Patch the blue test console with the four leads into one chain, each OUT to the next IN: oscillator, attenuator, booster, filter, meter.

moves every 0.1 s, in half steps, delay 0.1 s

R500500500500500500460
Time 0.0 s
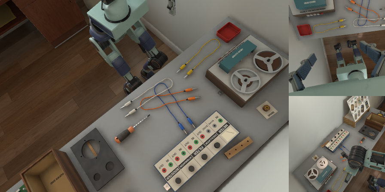C565 R515646404500600500431500427138e441575452

R501506495498490504460
R506516487493474511460
R514538477486452523460
R522562466482430532460
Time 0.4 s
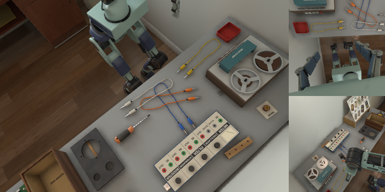C565 R515648402494600495442493419111e443575450

R524586458484418543460
R526604454487416548460
R525614457492422549460
R524618462495430550470
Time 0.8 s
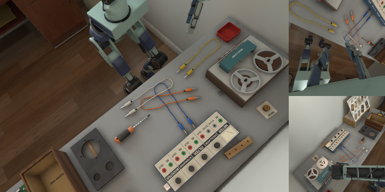C565 R521668393471592475503475403053e458581439

R520622464499436549500
R518626468502442550500
R514628473504450545500
R513626478504460537500
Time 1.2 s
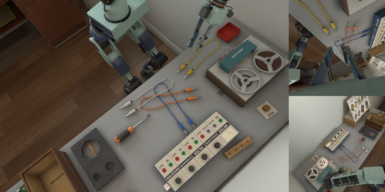C565 R525694386454578458554487417030e479595429

R509606483502474527500
R505578490502486515500
R503546493e520530486
R501518497500498500500e503510489
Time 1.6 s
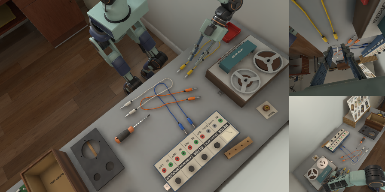C565 R527715383448570452568500427030e494610424

R499502498
hold
hold
R494518494502498499500
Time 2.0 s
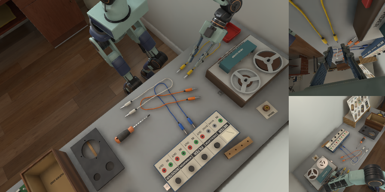C565 R527716382449571451569500427030e494612423

R486544485
R481558481
R489552486
R494534494
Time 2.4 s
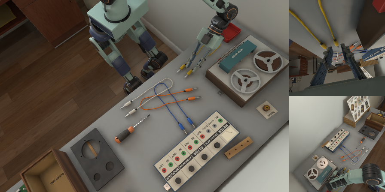C565 R524725379449571451569500428030e495615421

R499516498
hold
hold
R500500500500500500470
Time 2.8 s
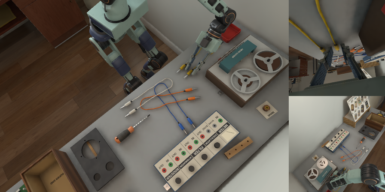C565 R524728379449571451569500428030e497617420

hold
hold
hold
hold
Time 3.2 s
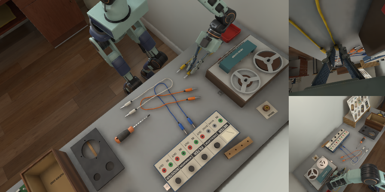C565 R524728379449571451569500428013e497617420

hold
hold
hold
R501478497497500495500
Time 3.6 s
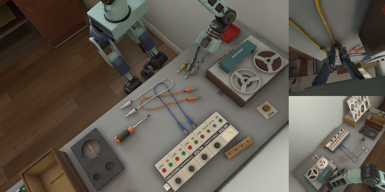C565 R524728379449571451569500428012e497617420

R502452492494504490500
R502422476487514471500
R500406453478524452500
R492406428473534437500
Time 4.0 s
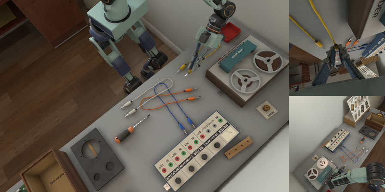C565 R524716375457574449563484424012e491609422

R486422408474540427500
R484440393480542424500
R482454385483542421500
R482468380489542420500
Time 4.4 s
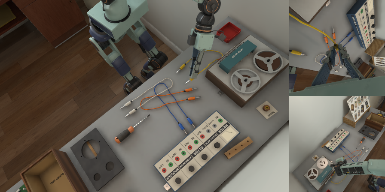C565 R521700355484581444518447417012e472592425

R482478378495544419500e436484480
R483490375503544416500
R486500376508544416500
R491508381515542416500
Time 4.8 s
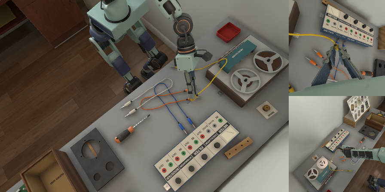C565 R517696328515581443457453423012e458588421

R499516386519538423500
R514520384518530438500
R533522392514520454500
R538518419508510474500
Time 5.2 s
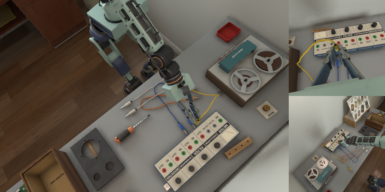C565 R518699303540573446424494435012e445597402

R532514453501504490500
R521506480
R510504494500500500500
hold
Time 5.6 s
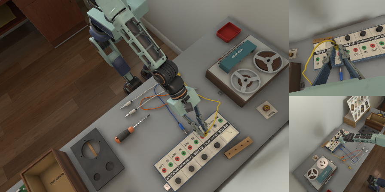C565 R523701294544571445422501438012e444608391

R501502502
hold
hold
hold
R503500501
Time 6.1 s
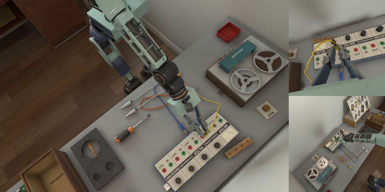C565 R523701294544571446422501438012e444608391

hold
hold
hold
R493514504
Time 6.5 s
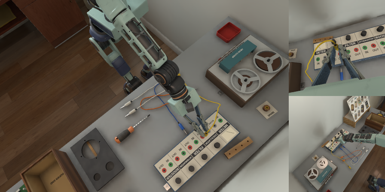C565 R524701294544571446422501438012e444608391

R490526506501500497500
R491524505
R497516502
R501514502
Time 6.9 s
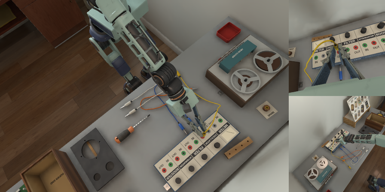C565 R522705295545571446422502438012e444609390

R503516501
R500512500
hold
hold
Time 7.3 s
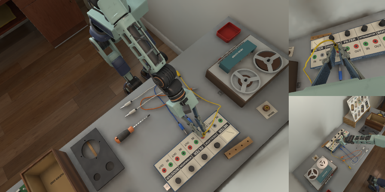C565 R522708295545571446422502438012e445610390

hold
hold
hold
R497500499
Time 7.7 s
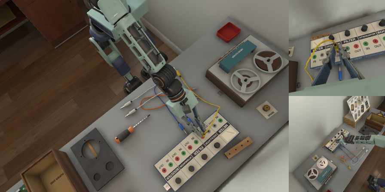C565 R522708295545571446422502438012e445610390

hold
hold
R498512501501500502500
R498522501
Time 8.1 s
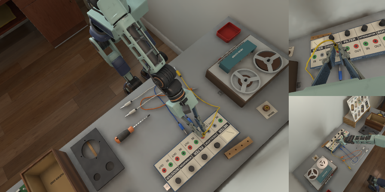C565 R522708295545571446422502438012e445610390

R497530502502500503500
R495532503505500504500
R495534503
R495538503
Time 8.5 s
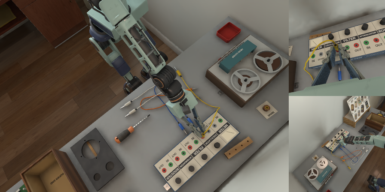C565 R522711295545571446422502437012e446611389

R495540503506500506500
R495534503
R495530503
hold
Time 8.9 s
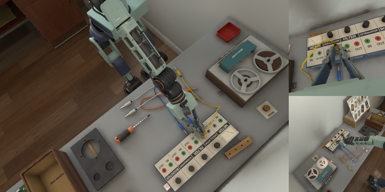C565 R522713295545571446422501437012e447612388

hold
R496518500504502502500
R499506498503502501500
R501500497502502499500
R500496496500500500500
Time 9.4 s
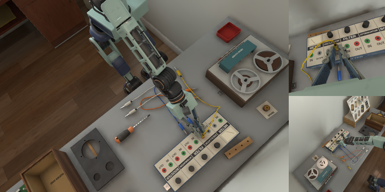C565 R522713295545571446422502437012e447612389

hold
R500496496499500498500
hold
hold
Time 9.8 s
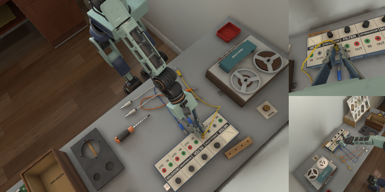C565 R522713295545571446422502437012e446612388

R499498498499500498511
R496498500
R487488510500500500500
R479476527503500501500
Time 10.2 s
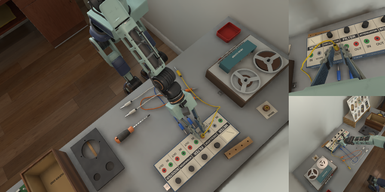C565 R521713295545571446422502437024e446612388

R467458550509500504500
R455450569522502510507e430456528
R459456590545504520500e441472519
R471472606564504529500e477494505
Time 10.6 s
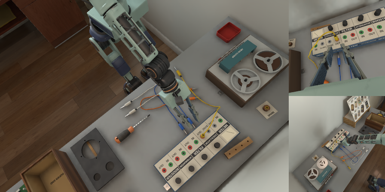C565 R513704307540579454421505439031e437603394

R487488622572504531500
R491498629572506534500
R495506627567506537500
R496512624563506539500
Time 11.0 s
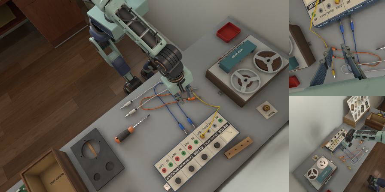C565 R510702333518598499416515448030e438604394

R496520624564508541500
R495530620565508545500
R498544609562506549500
R500554593558504546500e586628464
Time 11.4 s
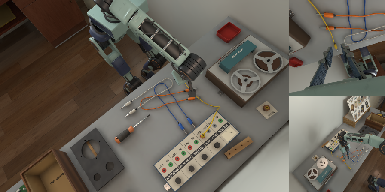C565 R509707359490590543409510459031e453616387

R501550563541502534500e562610474
R497542534524502521500
R498522515
R499508505504500502500
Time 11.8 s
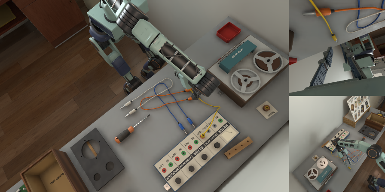C565 R509717370474571565407500462030e466638382

hold
hold
R502528508500492500500
R502552515500488500500
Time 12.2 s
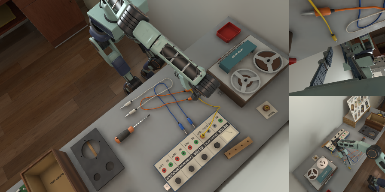C565 R509717371473571565408500462031e467639381

R502556515500490500500
R498542508500496500500
R498526504
R500510500
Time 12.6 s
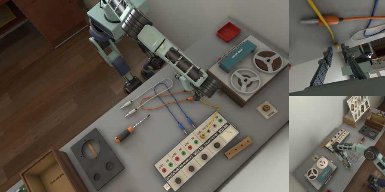C565 R509728373469570564410500456030e470644381

hold
hold
R500500500500500500469
hold
hold
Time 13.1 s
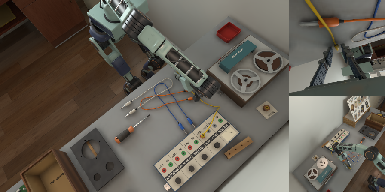C565 R509728373469571564410500456030e470644381

hold
hold
hold
hold
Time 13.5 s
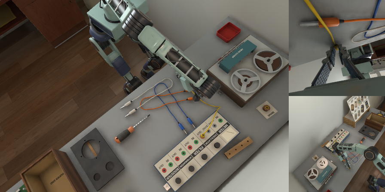C565 R509728373469571564410500456013e470644381

hold
R499478491497500499500
R497452479492500495500
R492424456485500486500
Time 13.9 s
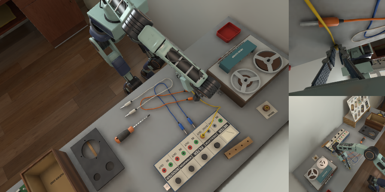C565 R509727373469571563410500456012e470643381

R485408437476498479500
R479408415467498473500e434408514
R472420400463498469500e423414516
R468438389460498468500e424428518
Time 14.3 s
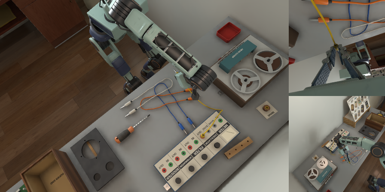C565 R506709359480585549411505455012e460626384

R466452382457496468500
R467464375454496467500
R469474371452496466500
R471488370447496467500
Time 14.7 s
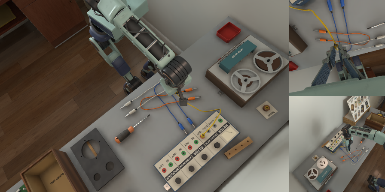C565 R499697334502598520414511450012e444613387

R476498367442494465500
R485510367435494462500e417482513
R497520367430496461500e420500504
R519526376437498466500
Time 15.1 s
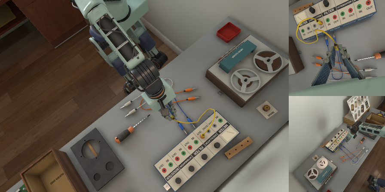C565 R493697305526594479419509441012e428607390

R539530387452498475500
R543526413473498486500
R536516443489500493500
R521508473
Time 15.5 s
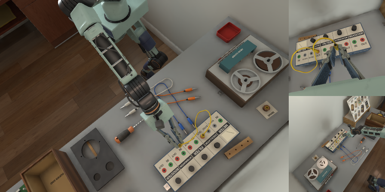C565 R499702282543575450422503437012e424616384

hold
R503502501
hold
hold
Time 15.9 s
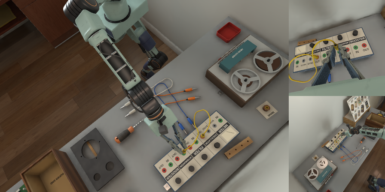C565 R501702278544574448422503438012e426619382

hold
R500510500497500499500
R501516497
R502518499497500499500
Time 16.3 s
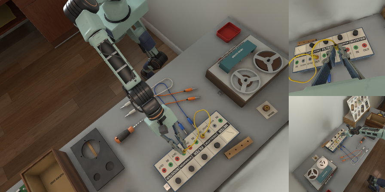C565 R501704278544573448422502438012e426619382

R499514498
R498514501
R500514500
R500516500
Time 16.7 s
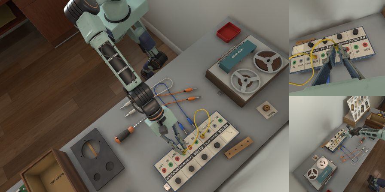C565 R501707278544572447422502438012e426620382

hold
hold
R500512500
R498524501503500501500
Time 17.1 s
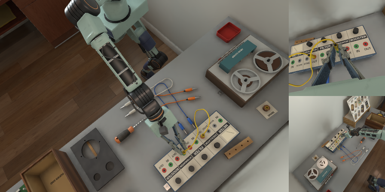C565 R501708278544572447422502438012e427621381

R499532503504500502500
R498536504505500504500
R499538503505500504500
R497542502
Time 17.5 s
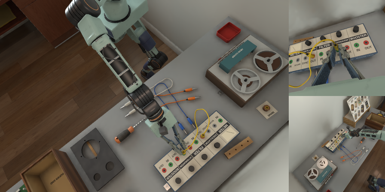C565 R501710278544572446422501437012e427622381

R497544502
R498540504508500505500
R498534504
R498528501
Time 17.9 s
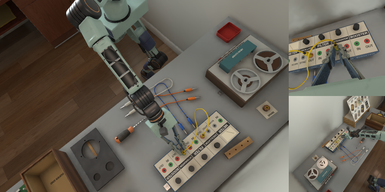C565 R501713278544572447422501437012e427623380

R500518500504500502500
R502506496502500499500
R502500496
R504496495500500500500
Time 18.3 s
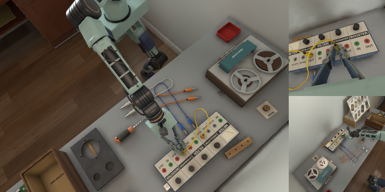C565 R501713278544572447422502437012e427623380

hold
R504496495499500498500
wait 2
R502498496499500498511
R498498501500500500500
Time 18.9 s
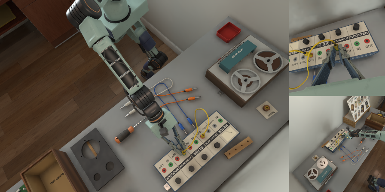C565 R501713278544573447422501437012e427623380

R486490515
R474472530499500503500
R457452549495494515500
R446446565492486528507
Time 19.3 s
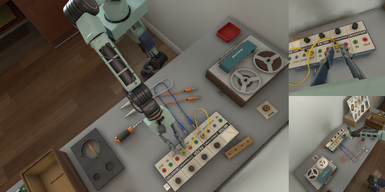C565 R498710281543573447422501437024e425618383

R437460570488476554500
R433478571485466577500
R431488575488458589500e568434571
R422496580495456592500e556452562
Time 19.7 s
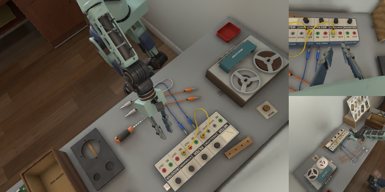C565 R486702296524581446440468427031e432599398

R417506583502456592500e545468548
R418512585511456592500
R420518581520456591500
R424528576529456590500
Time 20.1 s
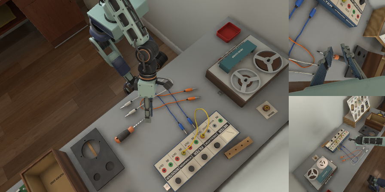C565 R469703314486584448497447415031e441591409

R434542568536460586500
R445552556538464578500
R462552542532474558500
R478542522521486534500
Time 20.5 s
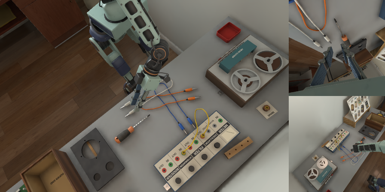C565 R455711329450575457548483414031e450595406

R490524511510494517500
hold
R500500500501500502500
hold
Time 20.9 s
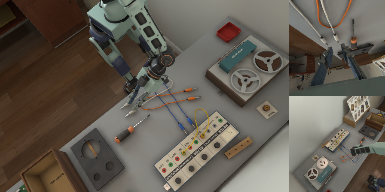C565 R452717332441570461555500417030e454600401

hold
R496526493499498498500
R491552485501494497500e500526472
R489556486e500530469
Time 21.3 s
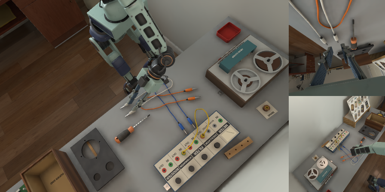C565 R451719332441570460556500417031e455601400

R493542492e503526477
R498524497
R499510498
hold
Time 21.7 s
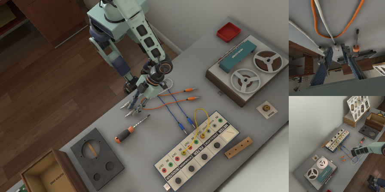C565 R450728330442571460557500418031e455607395

hold
R500500500500500500469
hold
hold
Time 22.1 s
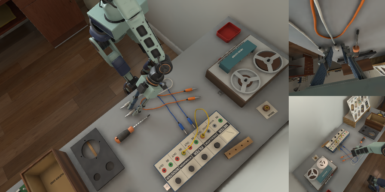C565 R450728330443571460557500418029e455607395

hold
hold
hold
hold
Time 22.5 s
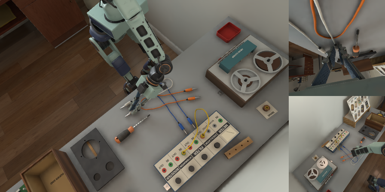C565 R450728330442571460557500418013e455607395

hold
R503478501
R505450501498502497500
R512416500495504491500
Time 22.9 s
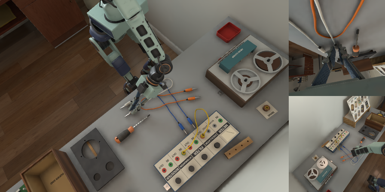C565 R450727329442571459557500418012e455606396

R516392495489506486500
R526380489484512474500
R534382482480518463500
R541390471476524452500
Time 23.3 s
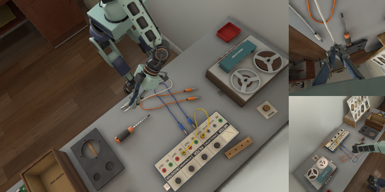C565 R454705328449574456552486416012e448593408

R551396457471530440500
R561416442472536430500
R568440431476540421500e467490508
R566474423482542415500
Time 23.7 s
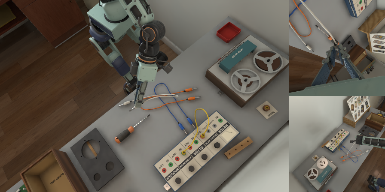C565 R465683320473582449519453414012e441584420

R561502419487542412500
R557530412495544410500
R551552411503542412500
R544570410510538417500
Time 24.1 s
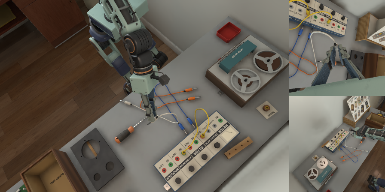C565 R478681302509583444459452422012e435588412

R542578414513534425500
R546578414512524442500
R551572418510514462500
R544554438505508481500
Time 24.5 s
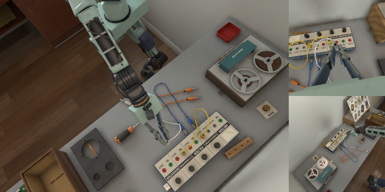C565 R488696283538574445425491435012e425606392

R535534460
R517516482499500498500
hold
R501504502
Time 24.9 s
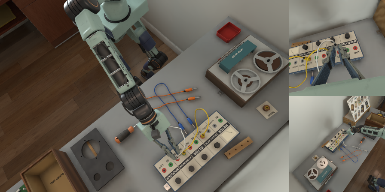C565 R495703273543572445422499438012e427618383

hold
hold
hold
hold
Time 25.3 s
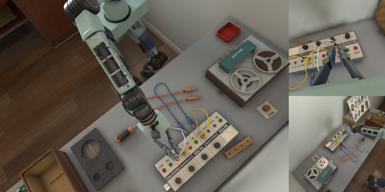C565 R495703273543572445422499438012e427619382

hold
hold
hold
hold
R500508500
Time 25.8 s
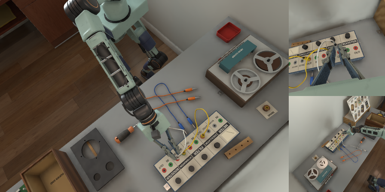C565 R495703273543572445422499437012e427619382

R497514499
R499516498
R499512498
R500514500
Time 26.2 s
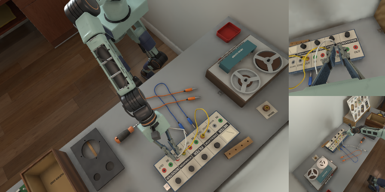C565 R494706273543572445422499437012e427620382

R500516500
hold
R500504500
hold
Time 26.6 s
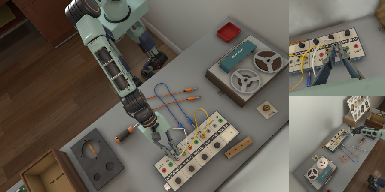C565 R494709273543572445422499437012e427621381

hold
R498512501
R498522501503500501500
R497530502
R498532504504500502500
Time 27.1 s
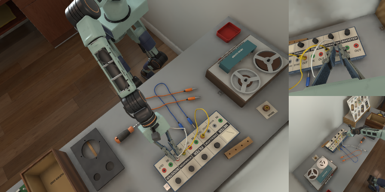C565 R494711273543572446422500437012e427622381

R496534505505500504500
R496538505
R496538505
R495534503507500503500
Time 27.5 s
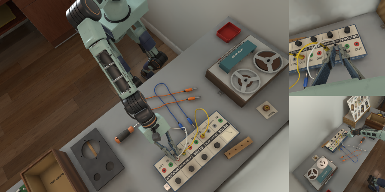C565 R494714273543572445422499437012e427624380

R495530503
hold
R498518501504502502500
R501506497503502501500
R502500496502500499500
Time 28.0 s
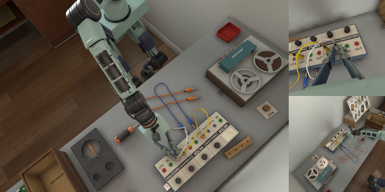C565 R494714273543571445422499437012e427624380

R502496496500500500500
hold
hold
R501498497499500498511
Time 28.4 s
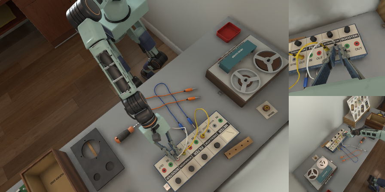C565 R494714273543572446422499438012e427623380

R499498503500500500500
R489488516
R475472532501500502500
R455452553507498515500
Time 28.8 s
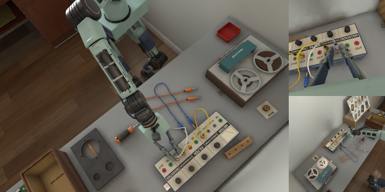C565 R494713275543572446422499438023e426622381

R441446576516496530507e506416557
R432460588532492553500e538432552
R421480594545490571500e567462530
R418492601551488577500
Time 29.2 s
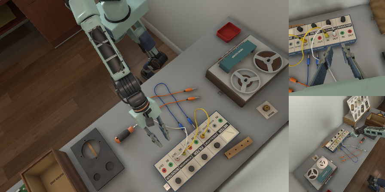C565 R481703289527586456425490435030e428606391

R410502606554486575500
R410512606560486572500
R415526603563486569500
R425542592566488567500
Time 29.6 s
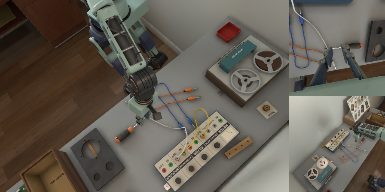C565 R463703311480598493440482422030e441607391

R435552579565490561500
R459554555550494544500
R477544532533496527500
R490524515514498512500
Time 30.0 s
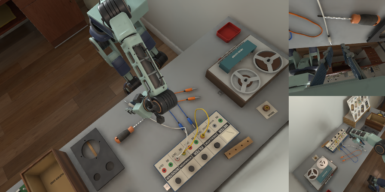C565 R450713328442576529451497413030e454628381

R496510505505500504500
hold
hold
R499494503489512497500
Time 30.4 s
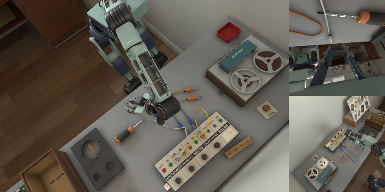C565 R448716330438571534452500412030e457634379

R498484504477530493500
R494472506464552487500e448432518
R494468509454570481500e430410531
R493468511454582479500
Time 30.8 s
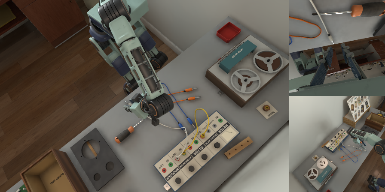C565 R448713330449579534434489426030e451625381

R494472513459590478500
R493480511468592477500
R490482511474594476500
R490488511483594473500
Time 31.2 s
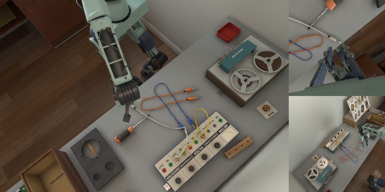C565 R446708333484594528402487485030e436607391

R493494511491594470500
R492502510499594468500
R492506510507592465500e438482528
R494512509516590465500e436494518
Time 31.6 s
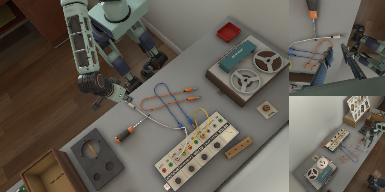C565 R444706335522596518416509554030e424598400

R494516509524588462500
R494526509529584459500
R494534509531576458500
R494536506527556467500
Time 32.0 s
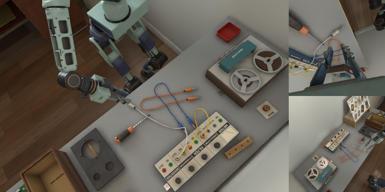C565 R443710337556583506472512595030e411598402

R496532505520536479500
R499520503510518489500
hold
hold
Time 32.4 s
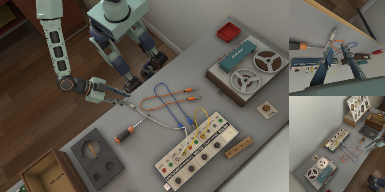C565 R442717339570571498504500600030e402603400

R504492500492488507500
R510484497483472515500
R519472489472452524500
R526466484465436531500
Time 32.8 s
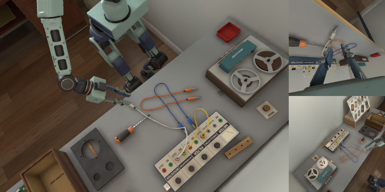C565 R443715338567574500494505600030e405602401

R528466485464426533500
R530470484466422532500
R530478480472418531500
R531484481478416530500
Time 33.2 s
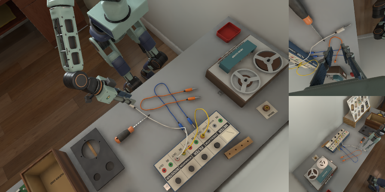C565 R449708335545589509442522578030e417597402

R531490481486416527500
R531496481491414524500e546528468
R528504481496412524500e546538460
R526508482502410522500
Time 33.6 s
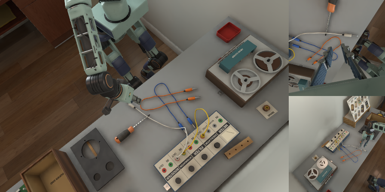C565 R455705330517597518404512524030e428601396

R527514483508412521500
R527520483514414520500
R526530484520416518500
R524540486522424517500
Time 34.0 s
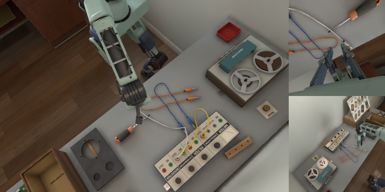C565 R461708326487596525409498458030e441613387

R517540490519442512500
R512530493511466507500
R504518495504484502500
hold
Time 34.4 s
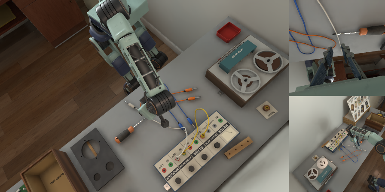C565 R465715324466590527436499423030e452627381

R498500501500500500500
R500498500
hold
hold
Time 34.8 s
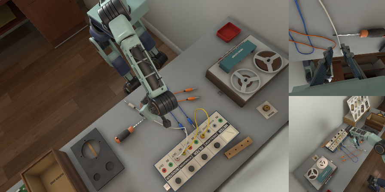C565 R465716324465590527438500422030e453628380

R488482507506498506500
R473466514511498514500
R454474525520496525500
R439494534528494535500
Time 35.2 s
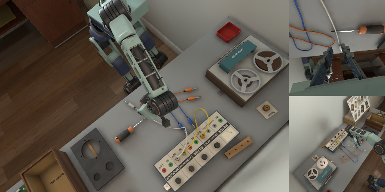C565 R463712325461587530438500421030e454629380

R449518528523494530500
R470532516514496520500
R486524508
R495508503502500503500
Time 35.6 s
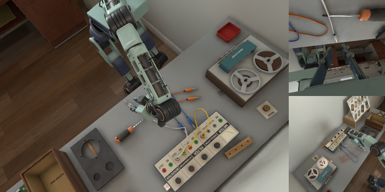C565 R453715331444572541441500419030e457638378

hold
hold
R490530506
R480556514
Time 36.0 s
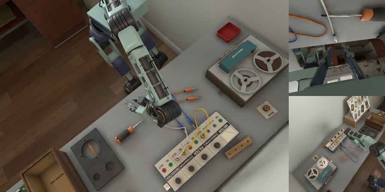C565 R452716331443571542441500419030e458639378

R480560514
R490544506
R497526502
R498512501
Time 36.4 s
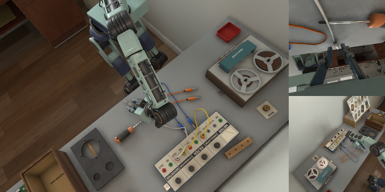C565 R449727333443571542441500419030e456640377

hold
hold
R502500499500500500469
hold
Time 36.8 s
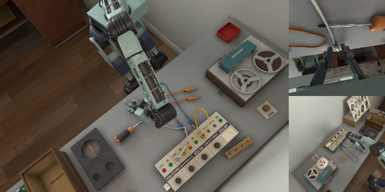C565 R448728334443571542441500419030e456641377

hold
hold
hold
hold
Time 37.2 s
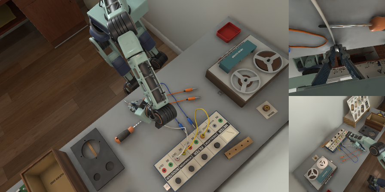C565 R449728333443571542441500419013e456641377

hold
hold
R504478495497500499500
R510454489492500495500e488464507
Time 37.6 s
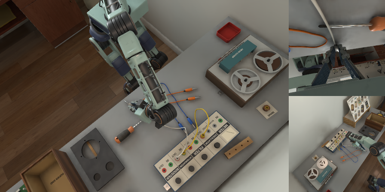C565 R449728333443571542441500419012e456641377

R519424474483502487500
R526404458472504477500
R536400439461504467500
R543412425454504458500
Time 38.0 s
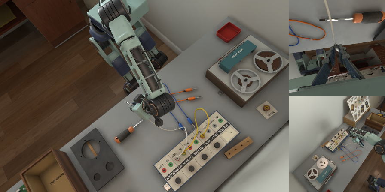C565 R454710326453583530440494420012e453628380

R550430409448506452500
R555448397445508447500
R558472388441510440500
R561490384439510434500
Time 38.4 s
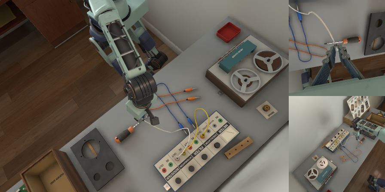C565 R465697306487599494432487427012e443611388

R562508386439508430500e411480512
R559522389443508429500
R558526395456506442500
R559528401468504459500
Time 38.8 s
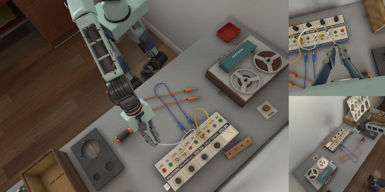C565 R477699282531583454423494437012e426607390

R552524424484502477500
R536516451492502491500
R519508477
hold
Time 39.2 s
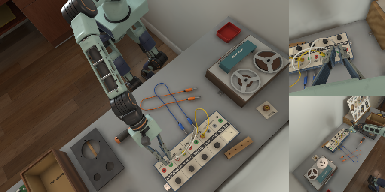C565 R487702267542572445422499438012e424621382

R500504500
hold
hold
R503510501499500498500
R503516501
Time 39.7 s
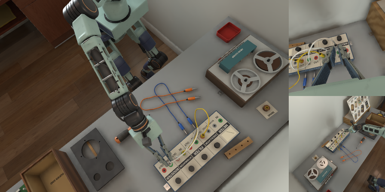C565 R487702267542572445421498438012e425621381

R501518502
R500514500
R500514500
R500516500
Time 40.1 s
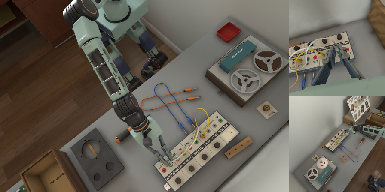C565 R487706267542572445421499438012e424623380

hold
R500504500
hold
hold
R500512500
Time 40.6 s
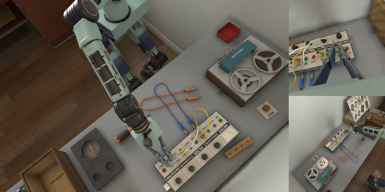C565 R487708267542572444421499438012e424624380

R499522503503500501500
R498528504
R498530504504498502500
R498534504
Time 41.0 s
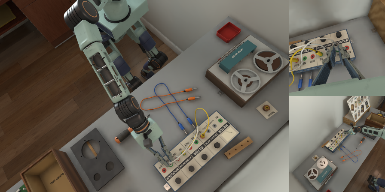C565 R487710267543571444421499438012e424625379

R498536504507500503500
R496534505
R496530505
hold
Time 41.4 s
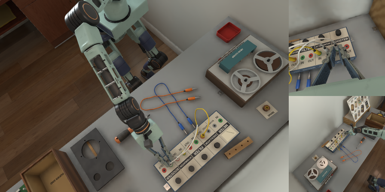C565 R487713267543571445422499438012e424627378

hold
R499518503505500504500
R502506499503500501500
R502500499
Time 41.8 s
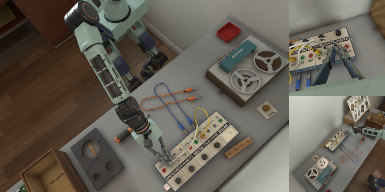C565 R487713268543571444422499438012e424627378

R502496496500500500500
hold
hold
R502498499499500498511
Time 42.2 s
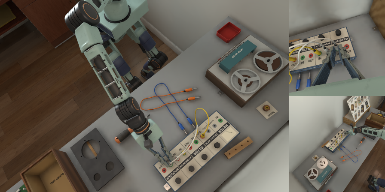C565 R487713267543572445422499438012e424627378

R499498503
R490488515500500500500
R478472530502500499500
R467454550511506491500
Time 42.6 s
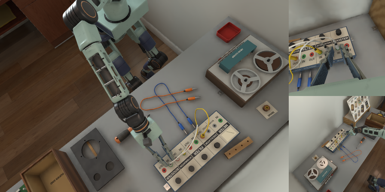C565 R486711270543572445422499438023e423625379

R465448566522516482507
R484458575539530467500
R510476578558542456500
R528488586569550451500
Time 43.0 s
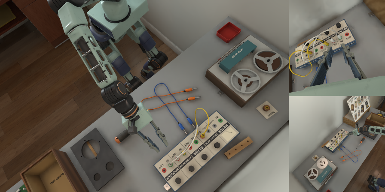C565 R481702284548574452415526455030e415613388

R541494595573552454500
R549500601574552460500
R557506606579552464500
R560510607579552469500e518484510
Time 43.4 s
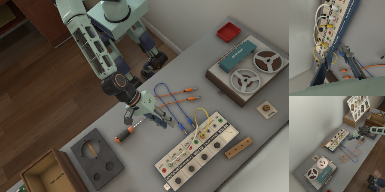C565 R490701305558577472423563514031e415606393

R559516605581552475500e520490506
R557524601584552480500
R554530593584552484500
R549540580583550490500
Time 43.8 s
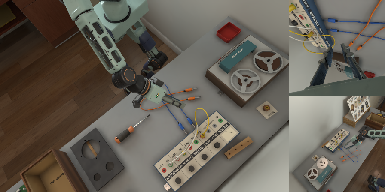C565 R503705327566575494453547575031e420604394

R540546567576544494500
R529546548559532497500
R516540530537520499500
R507524512516510500500
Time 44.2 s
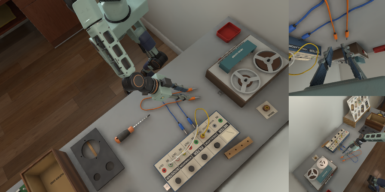C565 R511715340570571511480504598031e426608390

hold
hold
hold
hold
R512526497501502502500
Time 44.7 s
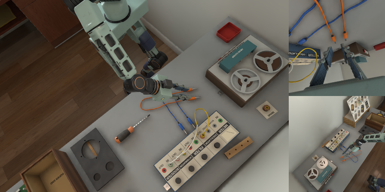C565 R511717341570570512483500599030e427610388

R524550493501506502500
R522556494
R511542498
R504524500
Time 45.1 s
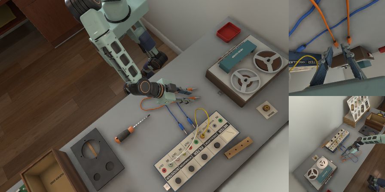C565 R515726340570571511486499599031e429615385

R503510501
hold
hold
R500500500500502500469
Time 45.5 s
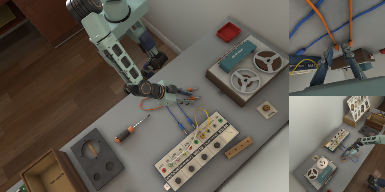C565 R516728340570571510486500599031e430618383

hold
R500500500500500500500
hold
hold
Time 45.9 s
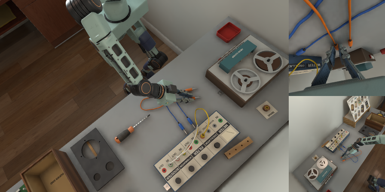C565 R516728340570571510486500599013e429617383

hold
hold
hold
R493478497496498500500
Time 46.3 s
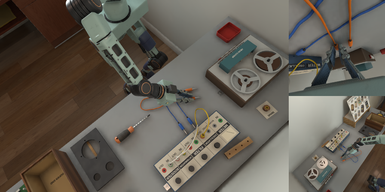C565 R516728340570571510486500599012e430617383

R486454492487492501500
R471424483466480502500
R459406471445466503500e464436549
R452408459431456506500e459442553
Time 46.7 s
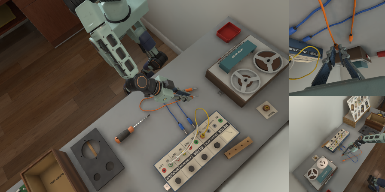C565 R511716337568573504476518595012e427610388

R450426453422450510500
R455444448418446515500
R459454448419446521500
R469468449422446526500
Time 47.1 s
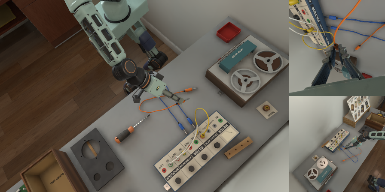C565 R501701327563576485442559555012e419600399

R476476449423444530500
R489486451424444537500
R503494454426446540500
R516502457429448545500
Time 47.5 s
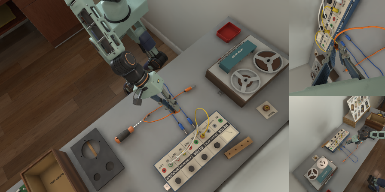C565 R497696315554576465417554489012e417597402

R529510455435450546500
R548516441444456543500
R558522430456466536500
R552520438474482523500
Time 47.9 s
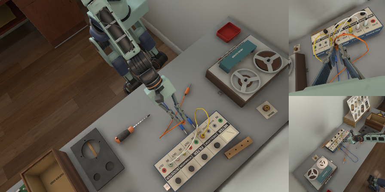C565 R505698304545573449419510443012e429597400

R538512454489494509500
R519504474497500502500
hold
hold
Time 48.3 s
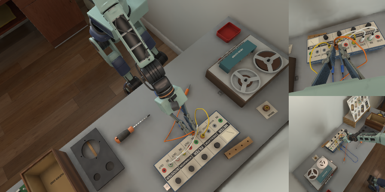C565 R511701295543572445422499437012e440603395

hold
hold
hold
R509500492496500498500
R520502483492500495500
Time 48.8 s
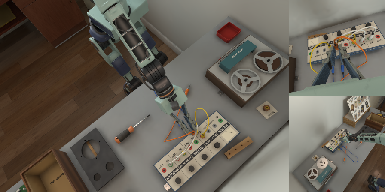C565 R511701295543572445422499438012e441603395

R523508472
R516512469
R507514477
R499514491
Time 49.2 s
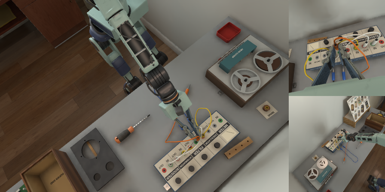C565 R516703290544570443422499438012e443607392

R496510500
R496508505
R497508502
R498510501
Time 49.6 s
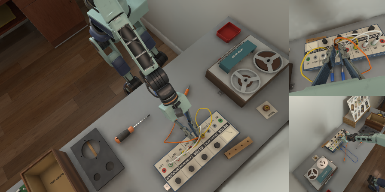C565 R515705290544569443422499438012e443608391

R500514500
R500514500
R500512500
hold
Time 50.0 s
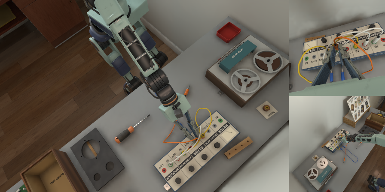C565 R515708290544569443422499438012e443609390

hold
hold
R500510500
R499522503501500502500
R498528504503500501500
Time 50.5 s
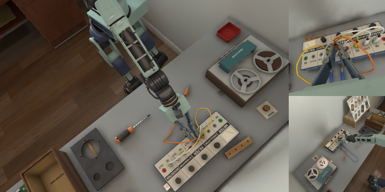C565 R515709290544569443422499438012e444610389

R496530505504500502500
R496530505
R496536505507500503500
R496538505508500505500
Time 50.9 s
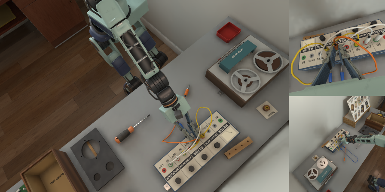C565 R515712290544569443422499438012e444612388

R496534505
R494530506
R496526505
R497516502504500502500
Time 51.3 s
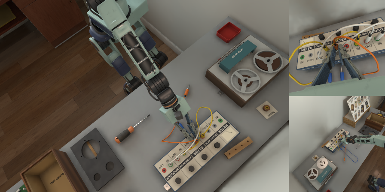C565 R515713290544569443422499438012e445613387

R500504500502500499500
R499498498
R501494497500500500500
hold
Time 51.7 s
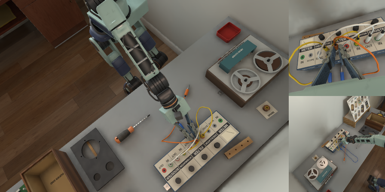C565 R515713290544570444422499438012e444613388

R501494497497500499500
hold
hold
R500496500499500498511
R498498501500500500500
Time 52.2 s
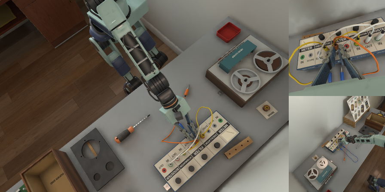C565 R515713290544570444422499438013e444612388

R488490514
R480478529502500499500
R466458548511504496500
R459450564526506493507
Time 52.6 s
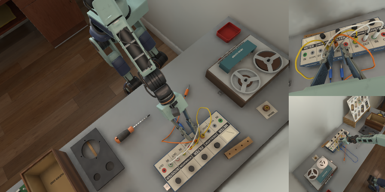C565 R512709294545570444422501438023e441609390

R469458572551512488500
R483474573572520484500
R498488578588526487500
R507496585592528494500
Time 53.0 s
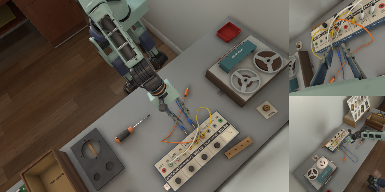C565 R506701309546584470416531455030e430602395

R511506587592530501500
R512512589591532511500e538558454
R513522588590532521500
R512530582587530527500
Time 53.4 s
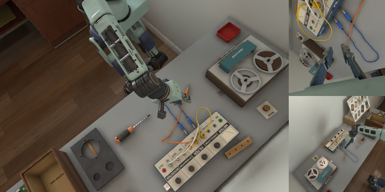C565 R508703328543589519410543503031e436610388

R512544570582528532500
R509554558576524536500
R506554541555514530500
R504542526532508518500
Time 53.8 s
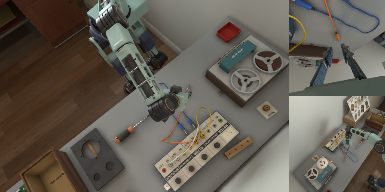C565 R510712341531575559408509537030e449634377

R501522513515504510500
hold
R501502502
hold
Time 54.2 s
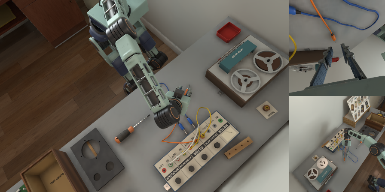C565 R510716344528570565408500540030e454646375

R500506500
R508530505
R515554510
R513556511498500501500
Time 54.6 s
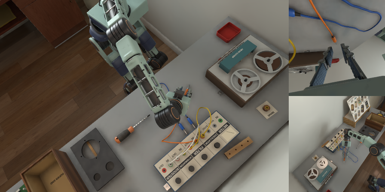C565 R512720344528570565408500540030e455647375

R507544508
R502524503
R503512501
hold
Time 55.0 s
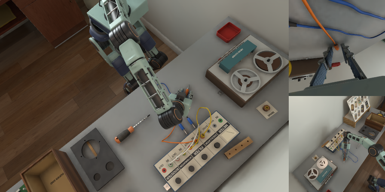C565 R513728346528571565408500540030e456650375

hold
R499500498499500498469
hold
hold
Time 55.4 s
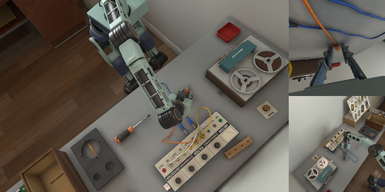C565 R513729345528571564408501540027e456651375

hold
hold
hold
hold
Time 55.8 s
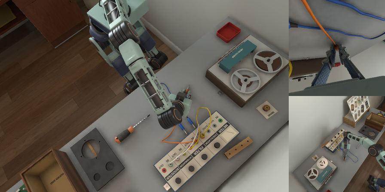C565 R513729345529571564408501540013e456650374

hold
R494482494499500498500
R489460486495498496500
R478434467485494490500
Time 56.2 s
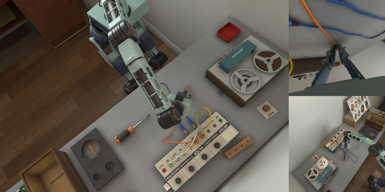C565 R512726345529571564408502540012e455650374

R463418450472492484500
R449418435463490478500
R443428425457486475500
R438444416453484477500
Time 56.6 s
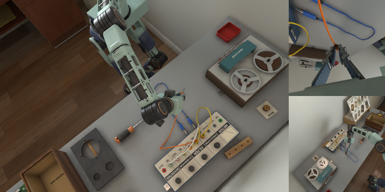C565 R503710333535580549407522531012e447635376

R435452411450482479500e435452516
R431460406447482483500
R431468401444482485500
R435476399441478487500
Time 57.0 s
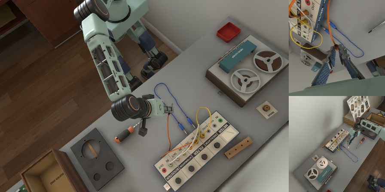C565 R489700313543588522410543505012e434624380

R436484398435476490500
R443494394429476494500
R453500395423474500500
R471510398418474507500
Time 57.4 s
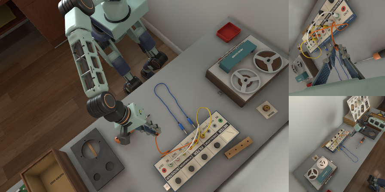C565 R475697291547587486415541466012e422618383

R493518404418476512500
R520524406433482513500
R538526412454490509500
R543522432475494506500
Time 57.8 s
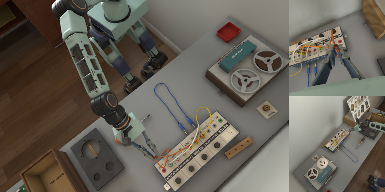C565 R475700270546574451421508439012e416619384

R531514455489498502500
R517506478
hold
hold
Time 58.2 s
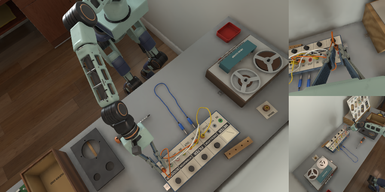C565 R481703261545571446422502437012e422627378

hold
R499506503500500500500
R498512504498500501500
R498514504
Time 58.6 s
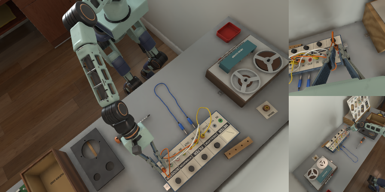C565 R481704262545571446422502437012e422627379

R498512501
R500514500
R500516500
R500512500
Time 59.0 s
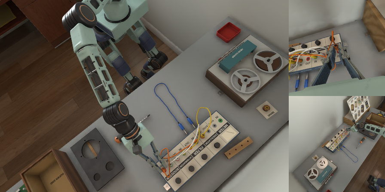C565 R480707262545570445422501437012e421628378

hold
hold
hold
R499510503503500501500
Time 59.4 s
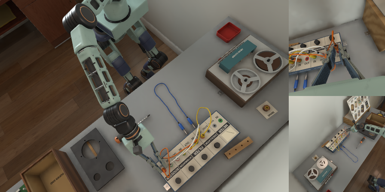C565 R480708262545570445422501437012e421629378

R499522503
R498528504504500502500
R497530507
R497530507505500504500
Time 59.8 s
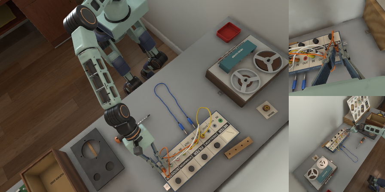C565 R480710262545571445422501438012e421630377

R497538507
R497542507
R495544508
hold
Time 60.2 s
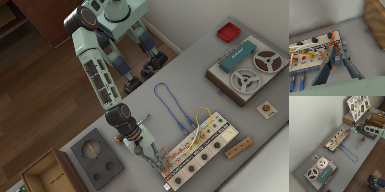C565 R480712262544570445422501438012e421631377

R497530507
R498518504505498501500
R501504502503498501500
R500498500502500499500
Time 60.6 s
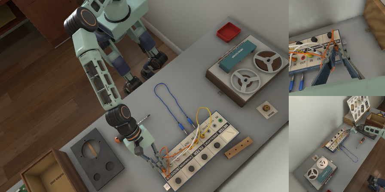C565 R480713262545570445422501437012e421632377

R502496499
R502494499
R502494499499500498500
hold
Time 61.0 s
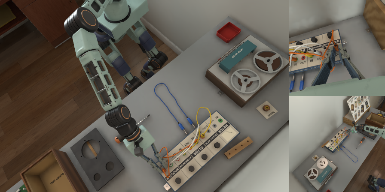C565 R480713262545571445422501438012e421631377

hold
R501498502500500500511
R499498503
R489488516
R474476530502502499500
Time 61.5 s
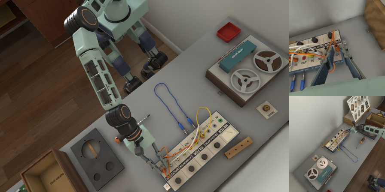C565 R480712262544571445422501438024e422631377

R460450550504508495500
R458442563509516488507
R472452561521536473500
R494472552536554459500
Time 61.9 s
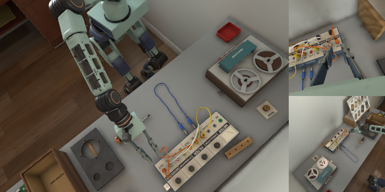C565 R472702274544570444416510446031e414617385

R517486548543566451500
R528494551544574445500
R538498554542574446500
R543502556542574446500
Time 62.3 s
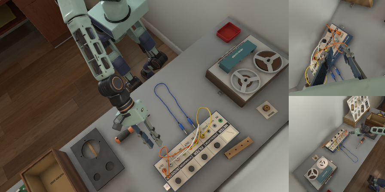C565 R476699285543571443415552501030e418605393

R550504559542574446500
R554506563541574445500
R554510563541572445500
R556514562540574443500
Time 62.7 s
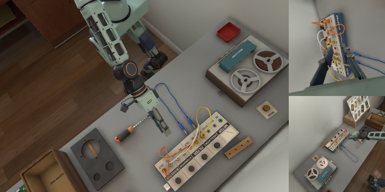C565 R487700298540571442459571558030e427597400

R557518559539572444500
R553522557539572444500
R548526553540574443500e472522477
R546528549538572442500e462536464
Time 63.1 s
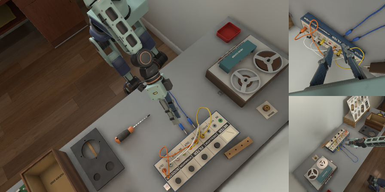C565 R499704311538571440527553580030e429596401

R543538544536572443500e458554450
R538544536534570444500
R527544526527552456500
R518536517517534471500
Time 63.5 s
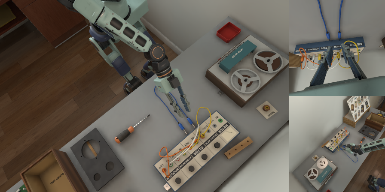C565 R508713319536571439580511560030e421607391

R508522509508518486500
R504508502
hold
hold
R510526482502498499500
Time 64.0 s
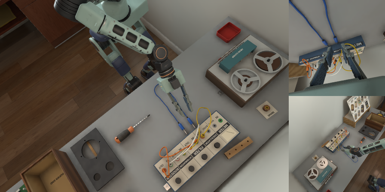C565 R510716321535571439586500550031e419614386

R520550467
R519558470
R511544484
R503526493
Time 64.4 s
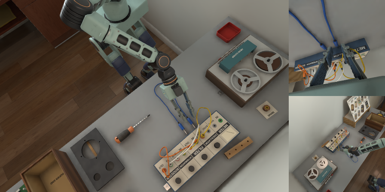C565 R513725316536571440586499551030e421622381

R502512499
hold
hold
R500500500500500500469
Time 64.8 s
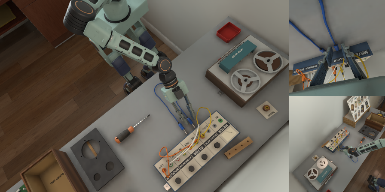C565 R513728315536571440586500551030e422626379

hold
hold
hold
hold
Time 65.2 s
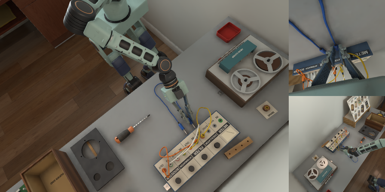C565 R513728315536571440586500551013e422626379

hold
hold
hold
R490482511498494504500
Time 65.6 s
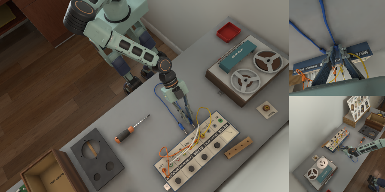C565 R513728315536571440586500551012e422626379

R480464521493486511500
R471442534483468526500
R469434537474448542500
R477434535468436552500
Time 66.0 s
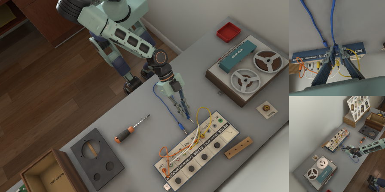C565 R509719321537570439574516565012e421616385

R489440528465430558500
R502448522463426559500
R510454520462426558500
R517462516462428558500
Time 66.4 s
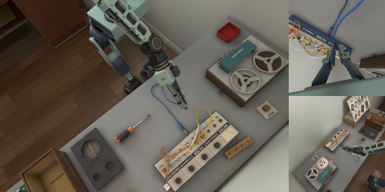C565 R507707326539571441518557580012e429596402

R526466512461428559500
R534470510460426557500
R537476508460428557500
R544484504460428557500
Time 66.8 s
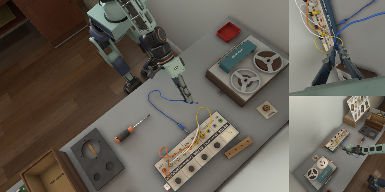C565 R513700329540571442450570551012e441588413

R548490502461428556500
R552496497460426557500
R554500493459426555500
R557508486459428553500
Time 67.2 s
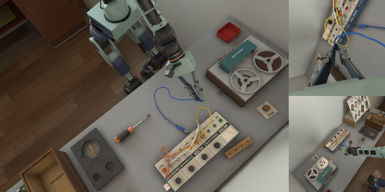C565 R524698329541572443411545493012e454587419

R559514474459430553500
R563520450466442544500
R564522431475458532500
R548518436486476515500
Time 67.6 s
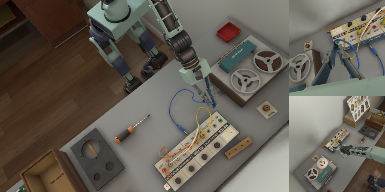C565 R537701321542572444418504443012e466594415

R528510450493492504500
R511502472
hold
R500500500500500500500
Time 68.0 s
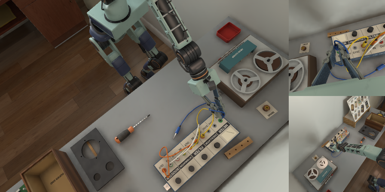C565 R543703312543571444422498438012e471602409

hold
R500500500
hold
hold
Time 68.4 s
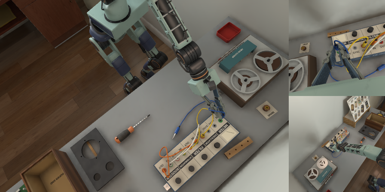C565 R543703312542571444422497437012e471602408

R501506497
R502512496
R502516496
R501512497
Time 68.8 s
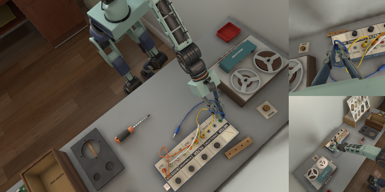C565 R543705311542571444422498438012e471603408

R500514500
R500516500
R500512500
hold
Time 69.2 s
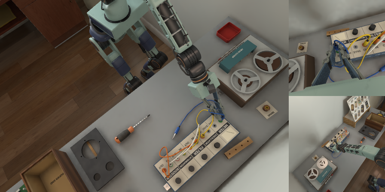C565 R543708311542571444422498438012e472604406

hold
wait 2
R498510501
R498522501
R498528504504500502500
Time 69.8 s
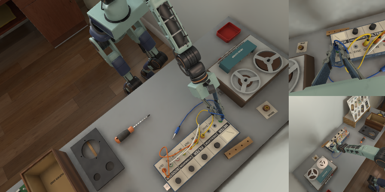C565 R543709311543571444422498438012e472605406

R496534505
R496534505505500504500
R494540506
R494542506506500506500
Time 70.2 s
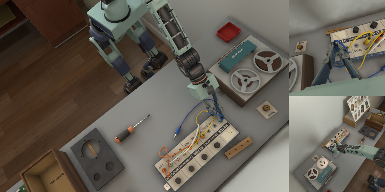C565 R543711311543570444422498438012e472606405

R494546506
R494536506
R495526503
R497516502505500504500
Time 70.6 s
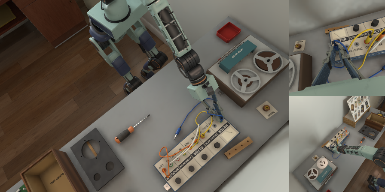C565 R543713311543570444422498438012e473608404

R499504498501500502500
R501498497
R501494497500500500500
hold
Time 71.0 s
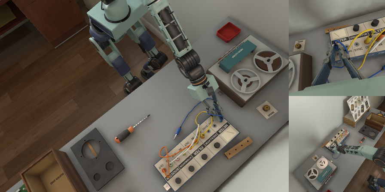C565 R543713311543571444422498437012e473607404

hold
R499496498500500500511
R498496501
R488488514
R475476532
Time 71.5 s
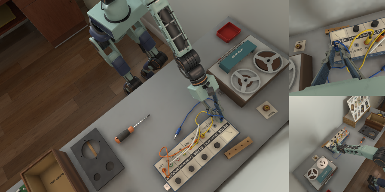C565 R543713311543571444422498437023e472607404

R458450551499498503500
R447438563496494512507
R447448551485480533500
R451464532478466556500
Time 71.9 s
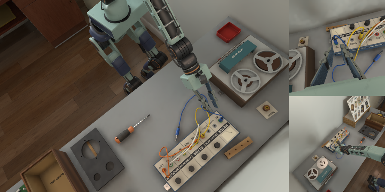C565 R535703321542571444423494436029e467596414

R455484506475458571500
R456494489474454581500
R453502477477450586500e567526537
R453508472483448588500
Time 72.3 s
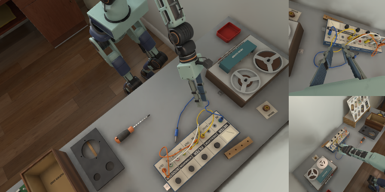C565 R524698324523577440459452422030e475592428

R452516466488448589500
R452522463494448587500
R456528466502450585500
R457534468508450586500
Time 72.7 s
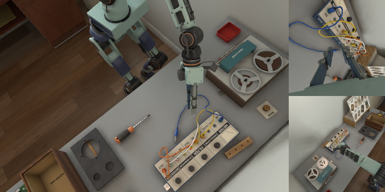C565 R514701317496578437528441424031e485599428

R464546471514450585500
R469554476519456577500
R478552483515468556500
R489542490509480534500
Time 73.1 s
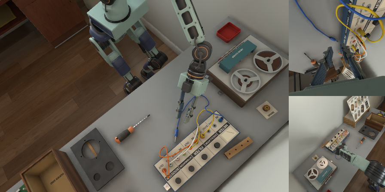C565 R506711311470574439579484441030e491612419

R495524496503490517500
hold
R500500500500500500500
hold
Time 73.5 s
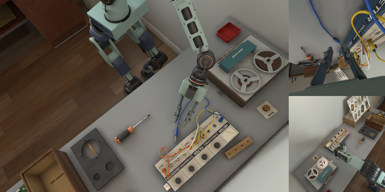C565 R504717309464571439586500449030e494618416

hold
R489502493500474500500
R479508485500450500500
R476528475499454498500
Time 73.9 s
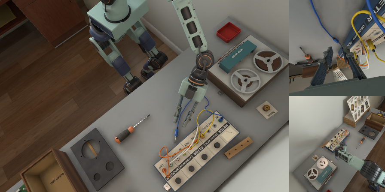C565 R504717309468571437589500455031e493616417

R483548468499472498500
R491552473500488500500
R494538487
R498522497
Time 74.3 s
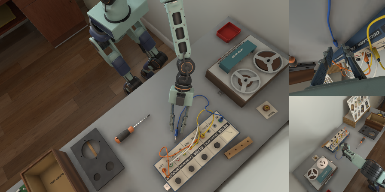C565 R500725303484571431597500477030e493617415

R502510499500500500469
hold
hold
hold
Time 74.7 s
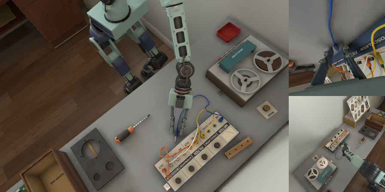C565 R499728302484571431597500477023e495620414

hold
hold
hold
hold
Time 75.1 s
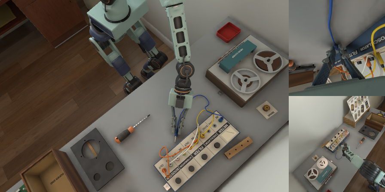C565 R499728302484571431597500477012e495620414

R501496502
R500478504499502494500
R502454511498508485500
R501424518499524463500
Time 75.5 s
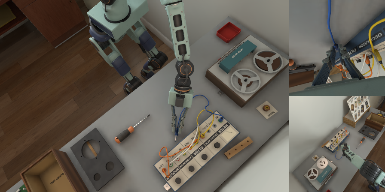C565 R500725303486571431597496476012e494618415

R503408521498538443500
R502414522500548427500
R500432519503554419500
R500448512508558416500
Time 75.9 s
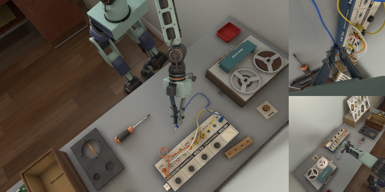C565 R500707308498574432574456450012e483603421

R499462505511556418500
R497472495516558418500
R496480489520558418500
R498490480522554421500
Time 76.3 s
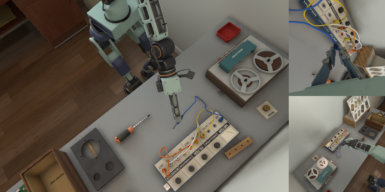C565 R500699308516575436510434425012e468593419

R500496472526554423500
R502504461532554425500
R505510450536554424500
R520518432534548433500
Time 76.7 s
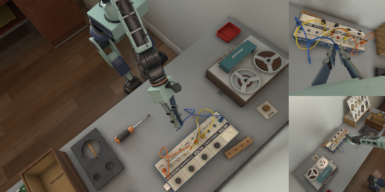C565 R500699301533574441445464424012e448593407

R536522417529538447500
R541524429518522468500
R536516451508508486500
R521508476
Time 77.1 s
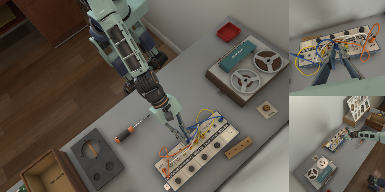C565 R506703286544572446422499437012e439606392

R509504492
R502502499497500499500
hold
hold
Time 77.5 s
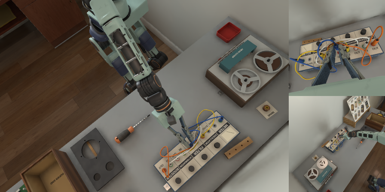C565 R508703284544571445422500437012e441610389

hold
R497510499502500499500
R497516499
R497516499
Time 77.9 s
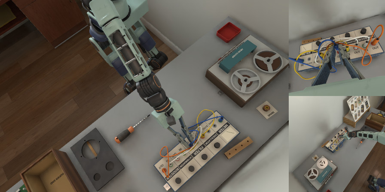C565 R508704284544571445422501437012e441610389

R500514500
R501514502
R500516500
R500512500
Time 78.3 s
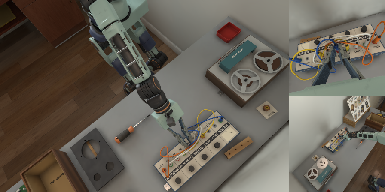C565 R508707284545571445422501437012e440612387

hold
hold
R498512501501500502500
R498522501
R497530502504500502500
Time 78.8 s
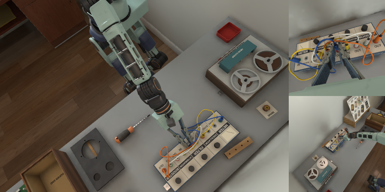C565 R508709284544571445422501437012e440613387

R496530505505500504500
R496532505505500504500
R494540506
R494542506
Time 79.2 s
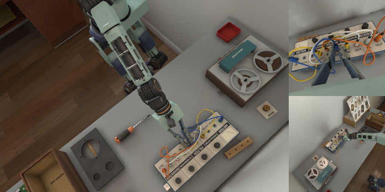C565 R508712284544571445422500437012e440614386

R494538506508500505500
R494532506
hold
R497518502504500502500
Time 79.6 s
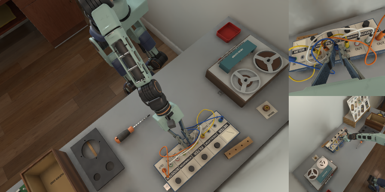C565 R508714284544571445422500437012e440616385

R499506498503500501500
R499500498502500499500
R501496497
hold
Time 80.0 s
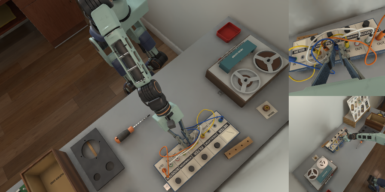C565 R508714284544571446422501437012e440615385

hold
R499498498500500500511
R498498501
R492492510
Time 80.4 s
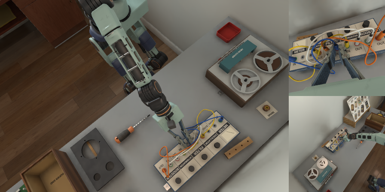C565 R508714284544572446422501437015e440615385

R481482523
R467462539
R457444552500500500507
R452432559
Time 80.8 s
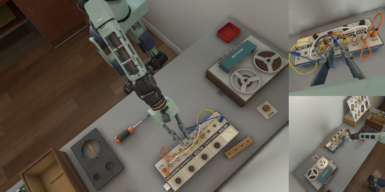C565 R503707290544571446422501437025e436610389

R454430558
R454432556
R458434551
R470448539
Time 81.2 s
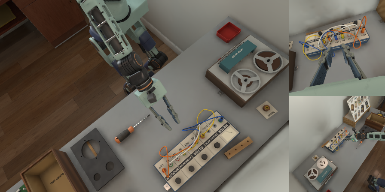C565 R493692302544571445422500438030e427595402

R482468525
R492488510
hold
hold
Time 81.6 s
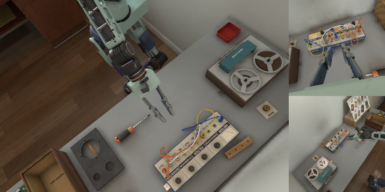C565 R489686307544572446422501438030e423590410

hold
hold
hold
hold
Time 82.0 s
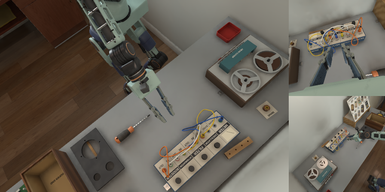C565 R489686307544572446422501437030e423590410

hold
hold
hold
hold
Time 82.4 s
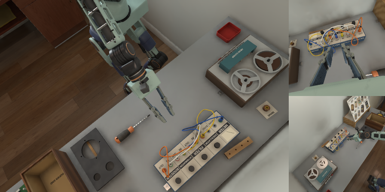C565 R489686307544572446422501437030e423590410

done
